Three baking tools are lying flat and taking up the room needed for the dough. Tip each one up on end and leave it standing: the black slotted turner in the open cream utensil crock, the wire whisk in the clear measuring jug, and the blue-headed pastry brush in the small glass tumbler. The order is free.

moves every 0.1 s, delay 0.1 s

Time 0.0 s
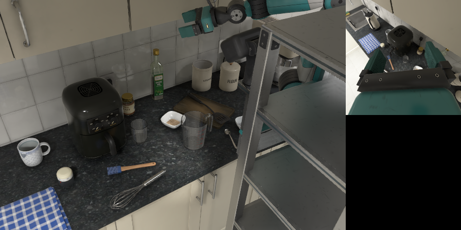C538 R502623533407533517514488598094e623589510

hold
R500502500
R500508500e500508500
R500516500e500517500
R500523500e500522500
R500526500e499521500
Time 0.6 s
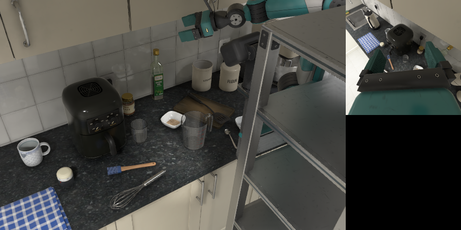C538 R502628533407533517514488598094e623593510

R500525500e499521500
R500520500e500521500
R500520500e500521500
R500521500e500521500
R500520500e500521500
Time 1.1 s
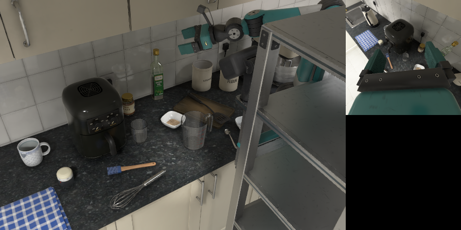C538 R502641533407533517514488598094e623604510

R500520500e500521500
R500518500e501521500
R500513500e502519500
hold
hold
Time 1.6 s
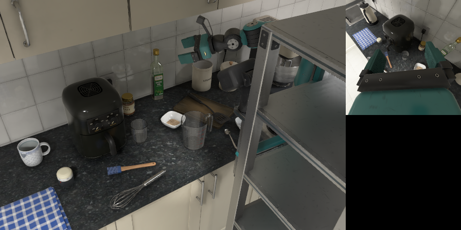C538 R502650533407533517514488598094e623615510

hold
hold
hold
R497504500502498499460
R494509500505496497460
R490516499507494496466
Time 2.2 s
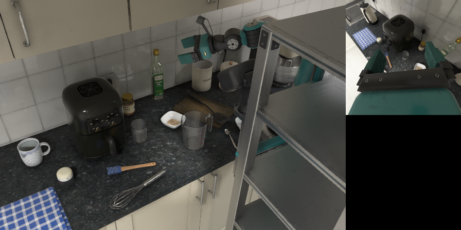C538 R502650533407533517513487598086e623615510

R487522498508492494500
R484530496508489492500
R482536492508487491500
R483542486506487490500
R485544480504489488500
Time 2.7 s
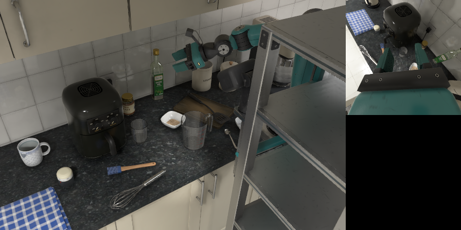C538 R494663531410543507494472596052e611614513

R487545475502490487500
R488546472501491487500
R491545471500492487500
R492545471500492487500
R493546471500492487500
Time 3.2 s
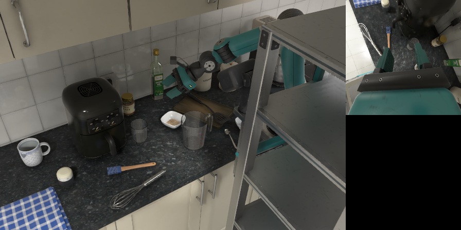C538 R487687518422562493471473592052e593616515

R493544473500492488500
R493545473500491488500
R492545474500491488500
R492546473500491488500
R492546473500491488500
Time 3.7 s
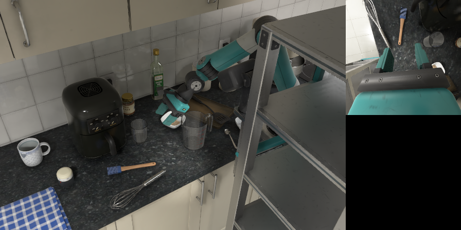C538 R483711504440578483451482585052e573623514

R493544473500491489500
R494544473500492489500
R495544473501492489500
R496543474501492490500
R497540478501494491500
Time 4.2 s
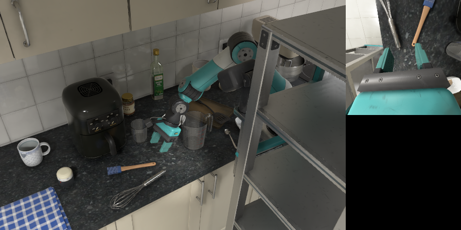C538 R479736489462589475436493576052e553636509

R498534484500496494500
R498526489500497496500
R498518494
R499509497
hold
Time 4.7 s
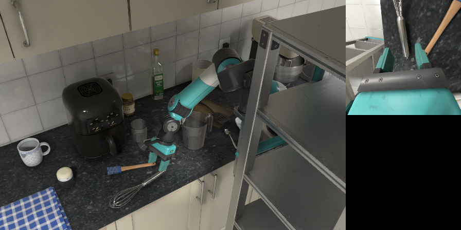C538 R478752481473593474430500571052e542648505

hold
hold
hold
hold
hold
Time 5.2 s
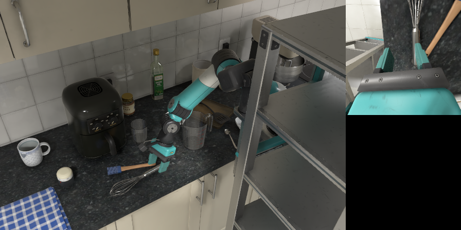C538 R478753481473593473430500571052e541648505

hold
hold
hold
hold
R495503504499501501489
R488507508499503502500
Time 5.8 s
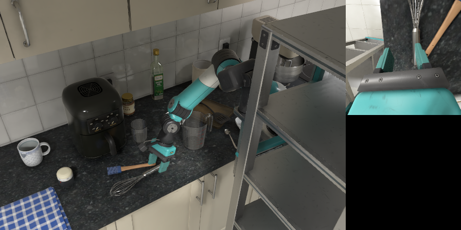C538 R478753481473593473430500571052e541648505

R483514511498504502500
R483519511498504502500
R488523509498503501500
R494521504499502501500
R497518502
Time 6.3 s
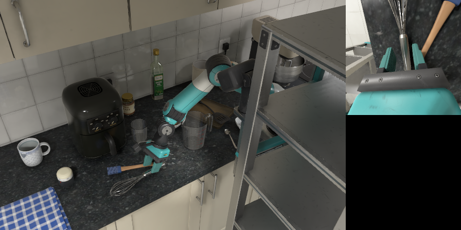C538 R471761485469591472434500575041e536656508

R499512500
R500505500
R501502500
hold
hold
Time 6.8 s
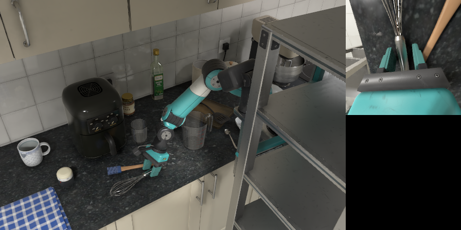C538 R470766486468591472435500576041e533660508

R500500500500500500460
hold
hold
hold
hold
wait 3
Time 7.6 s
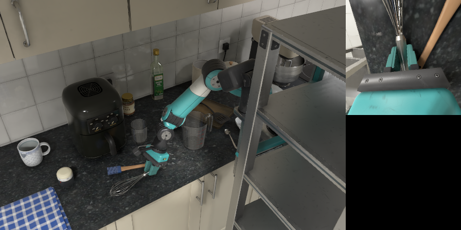C538 R470766486468591472435500576019e533660508

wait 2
R501492501
R502483502501499500500
R504473507503497500500
R506467513506495500500
R510465520510493499500
R513466523513490498500
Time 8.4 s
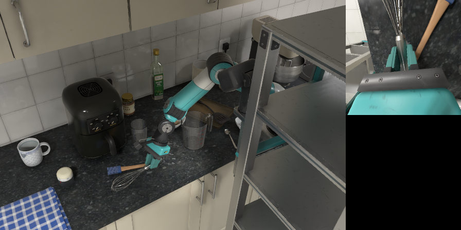C538 R472756489469592475432497573019e538652509

R515467526514489498500
R516467528515488497500
R517468528515489496500
R518467528514489496500
R520466529514488496500
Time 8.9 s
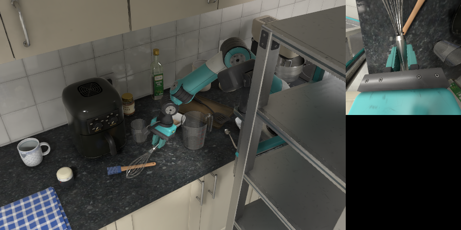C538 R480739503476597494419484556019e550638510

R520466529514488496500
R520464530515489496500
R519464530514489496500
R519463530515488496500
R518464530515488496500
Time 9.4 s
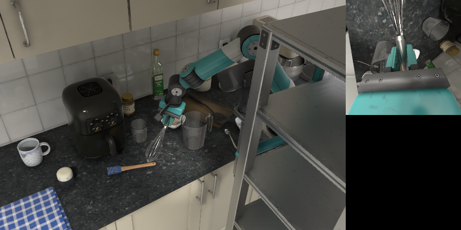C538 R491720518482597514408479532019e564628510

R518463529515488497500
R517464530514489497500
R517465529514489496500
R517466529515489495500
R519468528515489495500
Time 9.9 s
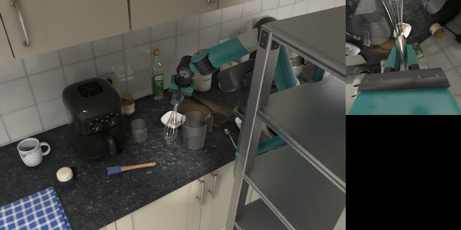C538 R500701534483592535402480506019e577621511

R519470528515489495500
R519475528515489494500
R517480527515490494500
R514486523513492494500
R511492518511494495500
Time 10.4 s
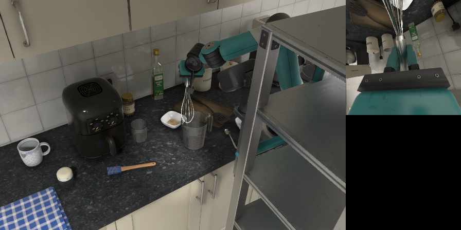C538 R510687548483582555402491482019e586618511

R507496513509495496500
R505498509506497498500
R502499504503499499500
hold
hold
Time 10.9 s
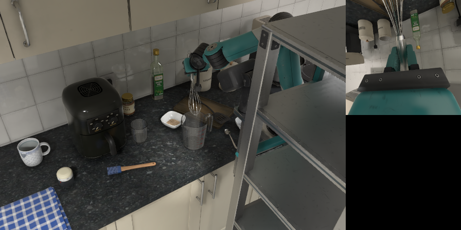C538 R514684555483575564403500475019e587617511

hold
R500509500
R500519500
R501530499
R501537497
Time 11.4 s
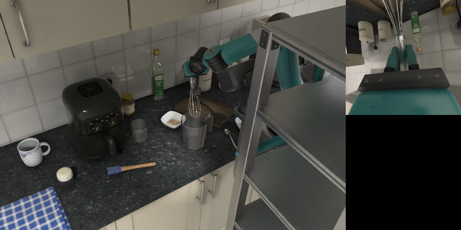C538 R514690555483575564403500475019e586618511

R501542496
R501542495
R501541495
R501540495
R502535496
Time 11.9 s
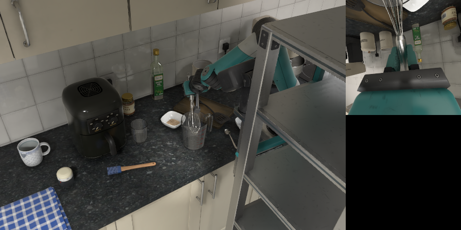C538 R514712553483575564403500475019e575622510

R501529497
R501521498
R500514499
R501509499
R500506499
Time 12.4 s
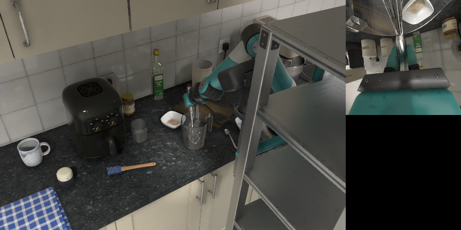C538 R515725551483575564403500475019e565627509

hold
R500502501
hold
hold
R500500500500500500500
hold
hold
hold
R500500500500500500533
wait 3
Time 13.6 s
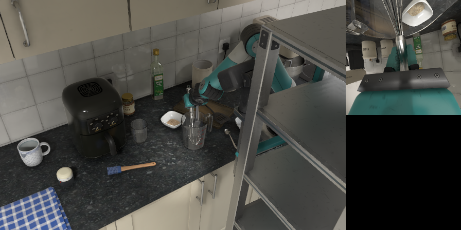C538 R515725551483576563403500475019e565627510

hold
hold
hold
hold
R500498499501500500500
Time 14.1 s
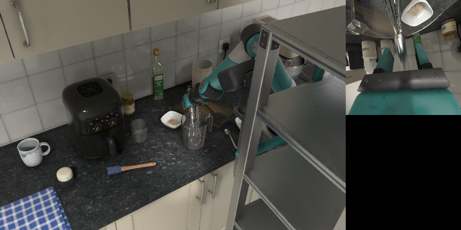C538 R515725551483576563403500475052e565627510

R502493495
R502488488501499500500
R500482479500496499500
R493482475498492498500
R485490476497487497500
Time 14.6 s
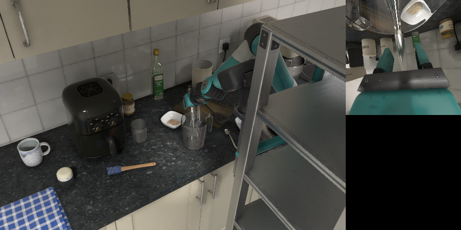C538 R515720546482575563404501472052e569625507

R478500479497484496500
R475505481497482496500
R474507482497482497500
R474509482497482497500
R475509483497482497500
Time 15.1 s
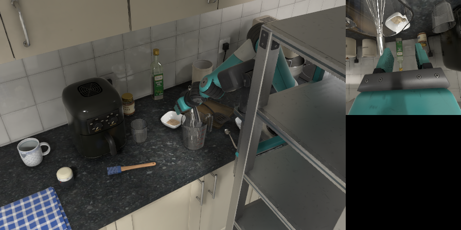C538 R504720535470580552416504446052e570624506

R475510482497481496500
R476511481497481496500
R477511481497482496500
R477512480497482496500
R478514479497482496500
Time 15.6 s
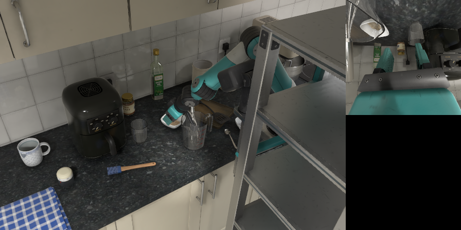C538 R491725525461585537439506421052e564628506

R479515480498482497500
R479516480498482497500
R480517480498482497500
R480517480497482497500
R480517480497481497500
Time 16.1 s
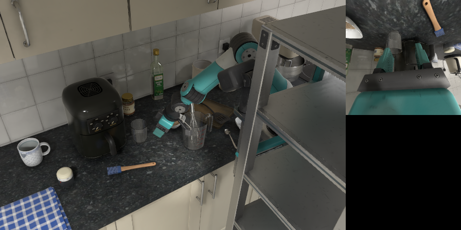C538 R479733514458588519469506405052e555634506

R481518480498481497500
R482518480498482498500
R482518480497482498500
R483519481497482498500
R485521483498485498500
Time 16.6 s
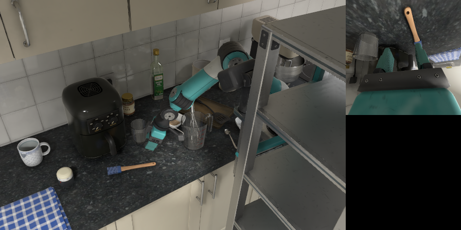C538 R469743503459591501503502400052e545643507

R488522487499488498500
R492519492499493499500
R495514497
R498507499
R500502500
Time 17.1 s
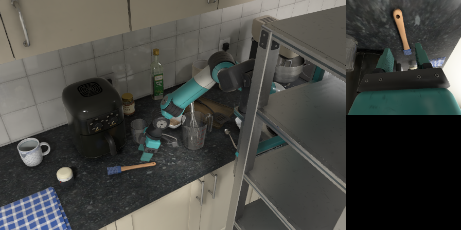C538 R463753498462592492521500402052e538652507

hold
hold
R499505500
R497512499
R495519499
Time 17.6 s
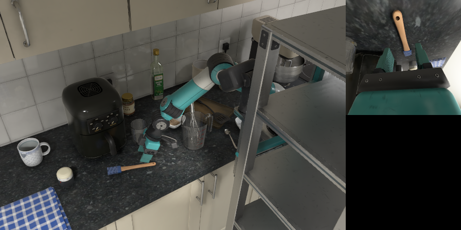C538 R463755498462592492521500402052e537653507

R494521499
R495521499
R497517499
R499514500
R499509500
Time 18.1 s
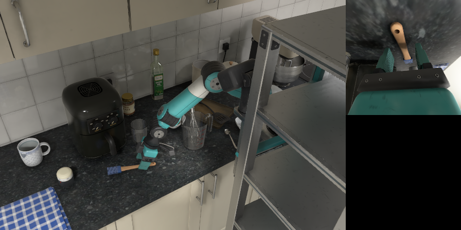C538 R460765497462592492521500402052e532661506

hold
hold
hold
R500500500
R500500500500499500460
R500500500500499500460
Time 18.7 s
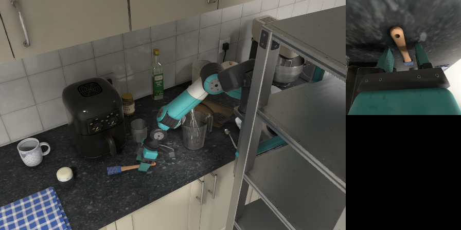C538 R460767497462592492521500402052e532663506

R500500500500500500460
R500500500500500500469
hold
hold
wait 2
R505494501
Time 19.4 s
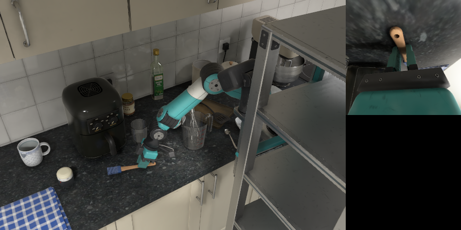C538 R460767497462592492521500402016e532663506

R511488503501499500500
R514485505504496499500
R514487507508493498500
R510490507511490497500
R505494507513487496500
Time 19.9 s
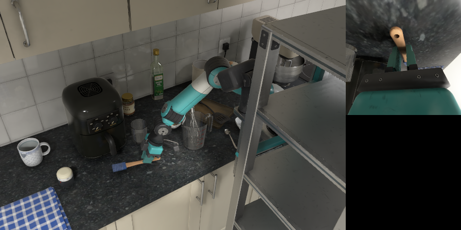C538 R466761500464593496529507404016e535656506

R502495506514486496500
R501495506514487496500
R500494507513487495500
R499493508513486495500
R499490509513486495500
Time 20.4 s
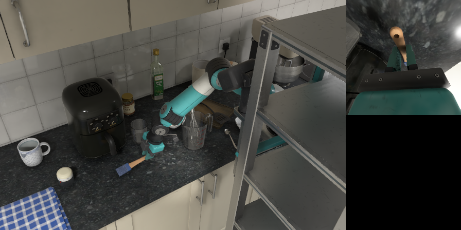C538 R467758503471595511553525419016e536655502

R499488509514486495500
R498484511513486496500
R498480514513486496500
R497475516513486496500
R496472517513486497500
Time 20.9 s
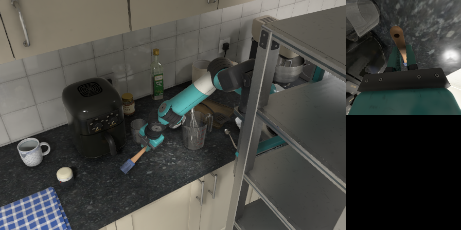C538 R466749509474593527574537443016e538654500

R496468521513486497500
R496466523513486498500
R496465523513486498500
R496464524514486497500
R496465524514487497500
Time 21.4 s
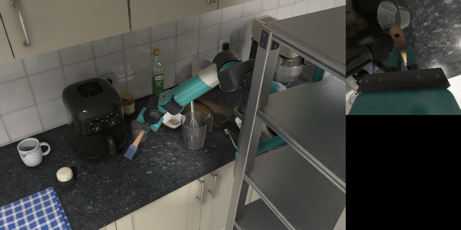C538 R464732521470586541587543475016e542648501

R495467523514487497500
R495470520514487496500
R494471519515487496500
R493474518515488495500
R493477517515489494500
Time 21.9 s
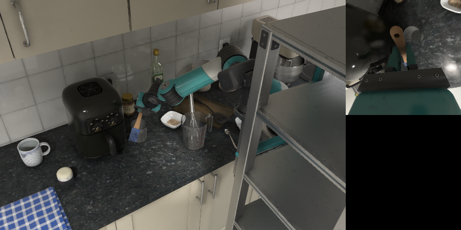C538 R462715532464576554592539507016e545644502

R492480516516489494500
R492482516516489494500
R492486517515490494500
R493487518515490494500
R494491516514491494500
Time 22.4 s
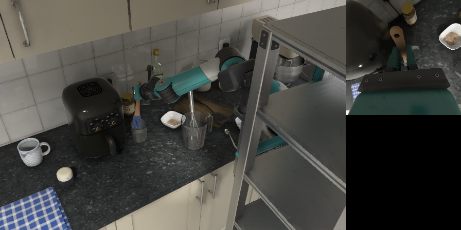C538 R457706541460563567592522534016e544645503

R495494514512493495500
R496497511509495497500
R497498507506497498500
R499499504
hold
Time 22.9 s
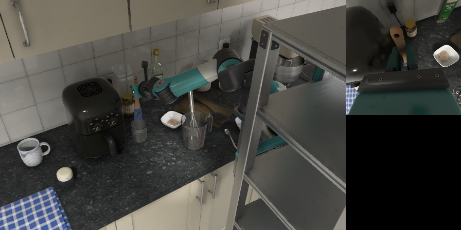C538 R455703547458554573589508546016e542647504

hold
hold
R500507499501500501500
R500515499
R500526501501500501500
R500532503501500501500
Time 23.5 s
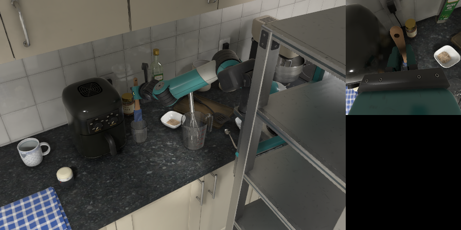C538 R455706547457553573589508546016e541648504

R500535505
R500535506
R500531506
R500526504
R500518503
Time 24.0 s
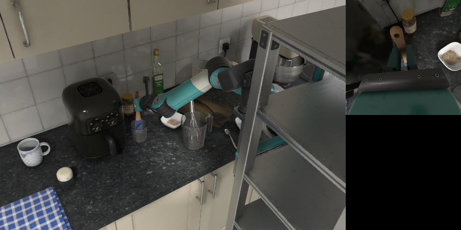C538 R455724550457552574588509546016e535656504

R500512502
R500507502
R500505501
hold
hold
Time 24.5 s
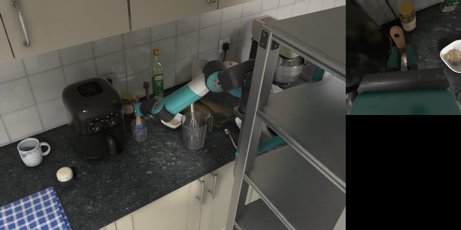C538 R455729551457552574589509546016e533660505

R500500500
hold
hold
hold
R500500500500500500536
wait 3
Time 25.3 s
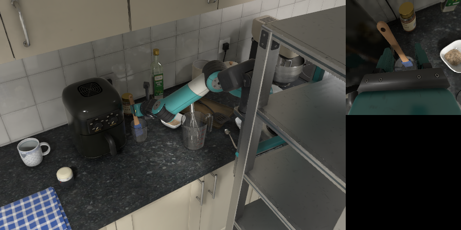C538 R455730551457552574588509546052e533660505

R501499498
R504496492
R510492488499500499500
R518486488498500498500
R525484498496501496500
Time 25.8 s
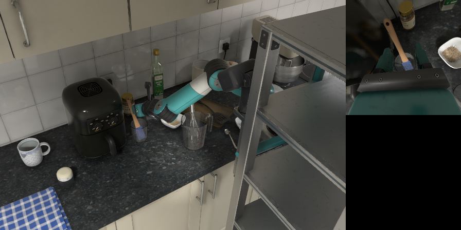C538 R458727548457553573588509546052e535657503

R530490518492501493500
R531497536489501491500
R531501544488501491500
R529502543488501492500
R528502546488502492500
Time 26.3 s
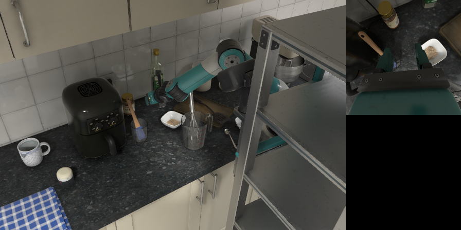C538 R474724561466569564590504543052e545643513

R525503546489501492500
R524504546490501493500
R526505546491501494500
R530509542491500495500
R535513537492500496500
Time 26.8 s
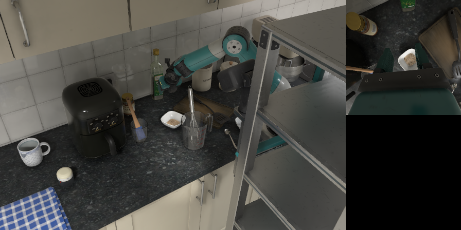C538 R488726585477584550591501541052e553638531

R539516531492500497500
R541518527493500497500
R542519525494499497500
R543519525494498497500
R543519525494497497500
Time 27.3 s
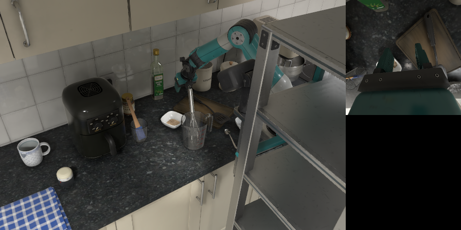C538 R509736601482591538591501542052e561637545

R539520523495497497500
R533522521497497497500
R524522515498497498500
R513519510
R505513505
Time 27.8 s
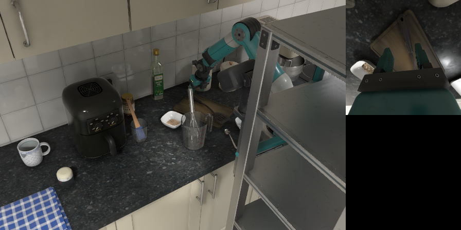C538 R526747611484594530588500547052e567640557

R501507502
hold
hold
R499505501
R498512503
R497519505
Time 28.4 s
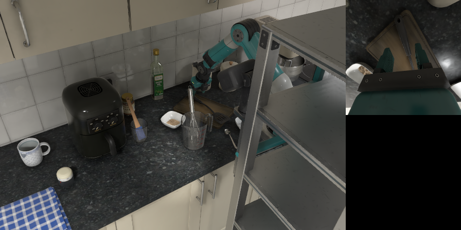C538 R527750612484594531588500547052e567642560

R498521506
R498521505
R499518504
R499514502
R500509501
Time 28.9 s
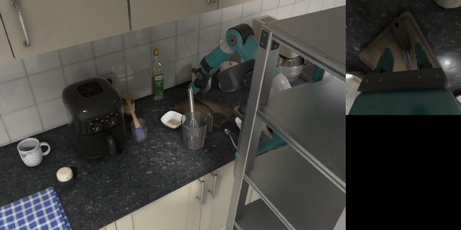C538 R526760615484594530588500547052e563650565

hold
R500501500
hold
hold
R500500500500501500460
R500500500500501500460
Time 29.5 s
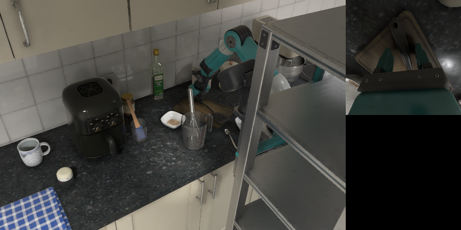C538 R526763615484594531588500547052e562652566

R499500500500500500460
R500500500500499500475
R500500500
hold
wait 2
R500493499
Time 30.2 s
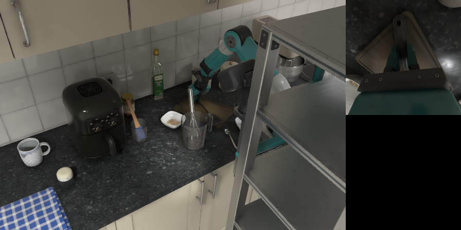C538 R526763615484594531588500547020e562652566

R500484499500501500500
R500473501502504500500
R499469504505507500500
R496469506508510502500
R495472509510513503500
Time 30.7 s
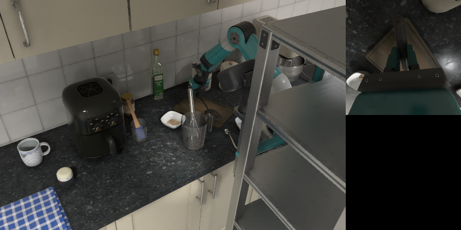C538 R525751616485592537591498540020e564646562

R495472512511514503500
R495473513512513503500
R497471514513513504500
R499470516513513505500
R501465519513513504500
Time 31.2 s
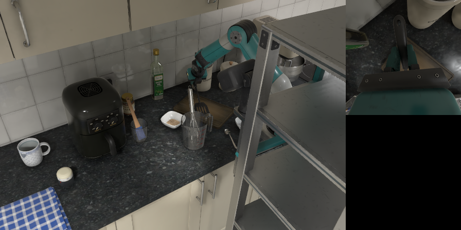C538 R523737623491581558599499517020e563641554

R504462522513512503500
R509461525513511502500
R514459528513511502500
R518457530513511501500
R520458530512511500500
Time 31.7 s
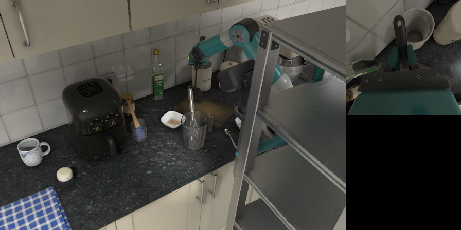C538 R528716636502564576600503495020e564638551

R522459530512511499500
R523460529511510499500
R523459530512510499500
R522459530513510500500
R521461530514510500500
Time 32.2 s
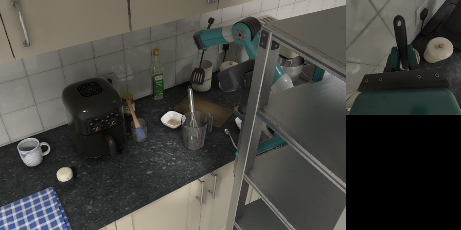C538 R540694652518547587597505477020e566638554

R521463530515510500500
R522467530516510500500
R521473529516509500500
R519480526514508499500
R516486522512507499500
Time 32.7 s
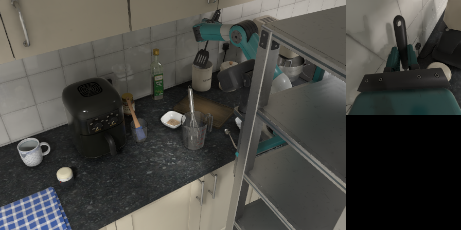C538 R551676668534522591592513462020e566644561

R512492516509505499500
R508496511506503499500
R505498505
hold
R500499499501500500500
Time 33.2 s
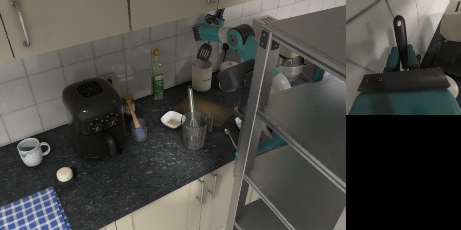C538 R556673674541511591589517458020e564651567

hold
hold
R499508501500499498500
R499518501500499497500
R498530499500499497500
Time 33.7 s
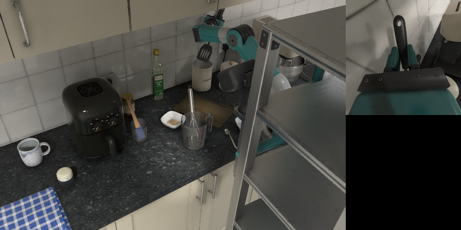C538 R556675674540509591590515459020e564651568

R497537497
R496542496500500500500
R497541496
R497540496
R497540497
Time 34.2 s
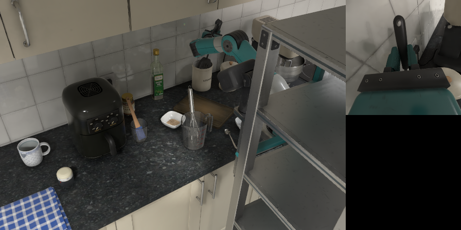C538 R554695673540508591590514459020e560659571

R497535497
R497528497
R498521498
R499514499
R500508499
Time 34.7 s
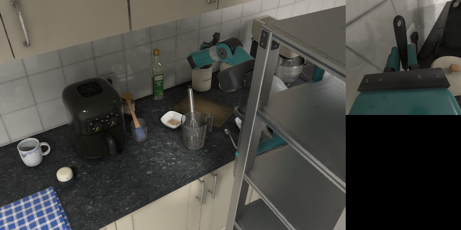C538 R553711671540508591590514459020e556669573

R499505500
R500503500
hold
hold
hold
R500500500
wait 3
R500500500500500500540
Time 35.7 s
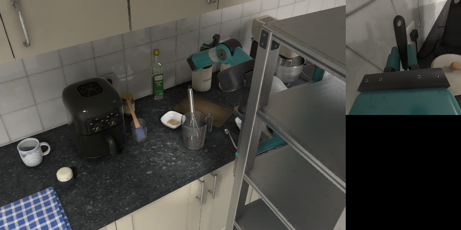C538 R553713671540509591590514459020e555670574

R500500500500500500540
R500500500500500500540
R500500500500500500540
R500500500500500500524
hold
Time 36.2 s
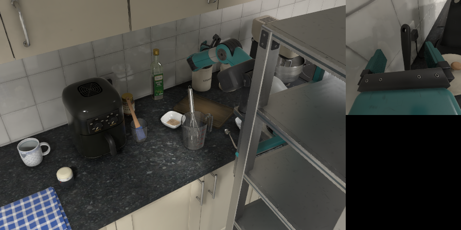C538 R553713671540509591590514459094e555670574

R499499498
R497499492
R494498485
R491497478
R488494473
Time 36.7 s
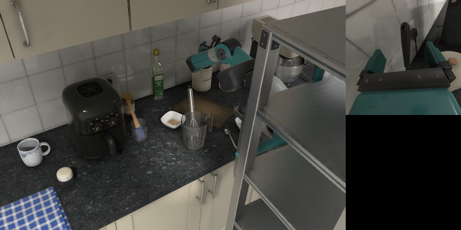C538 R551712667540509591590514459094e554669572

R486489468
R485487467
R487487470
R490489476
R493491483
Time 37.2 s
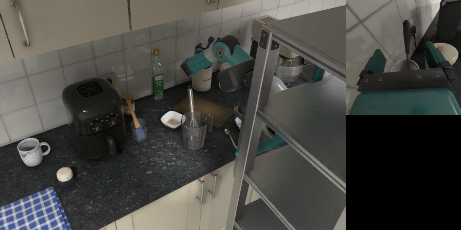C538 R544707651540509591590514459094e550661562

R495494490
hold
hold
hold
hold
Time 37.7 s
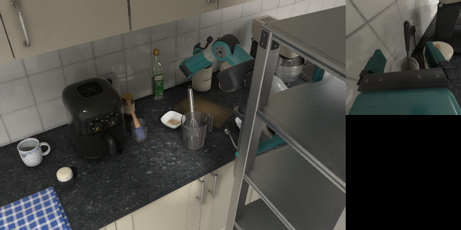C538 R543705647540509591590514459094e549658558

hold
hold
hold
hold
hold
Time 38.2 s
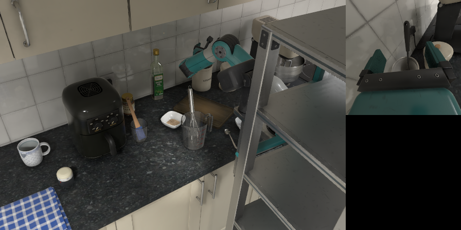C538 R542705647540509591590514459094e549658558

done
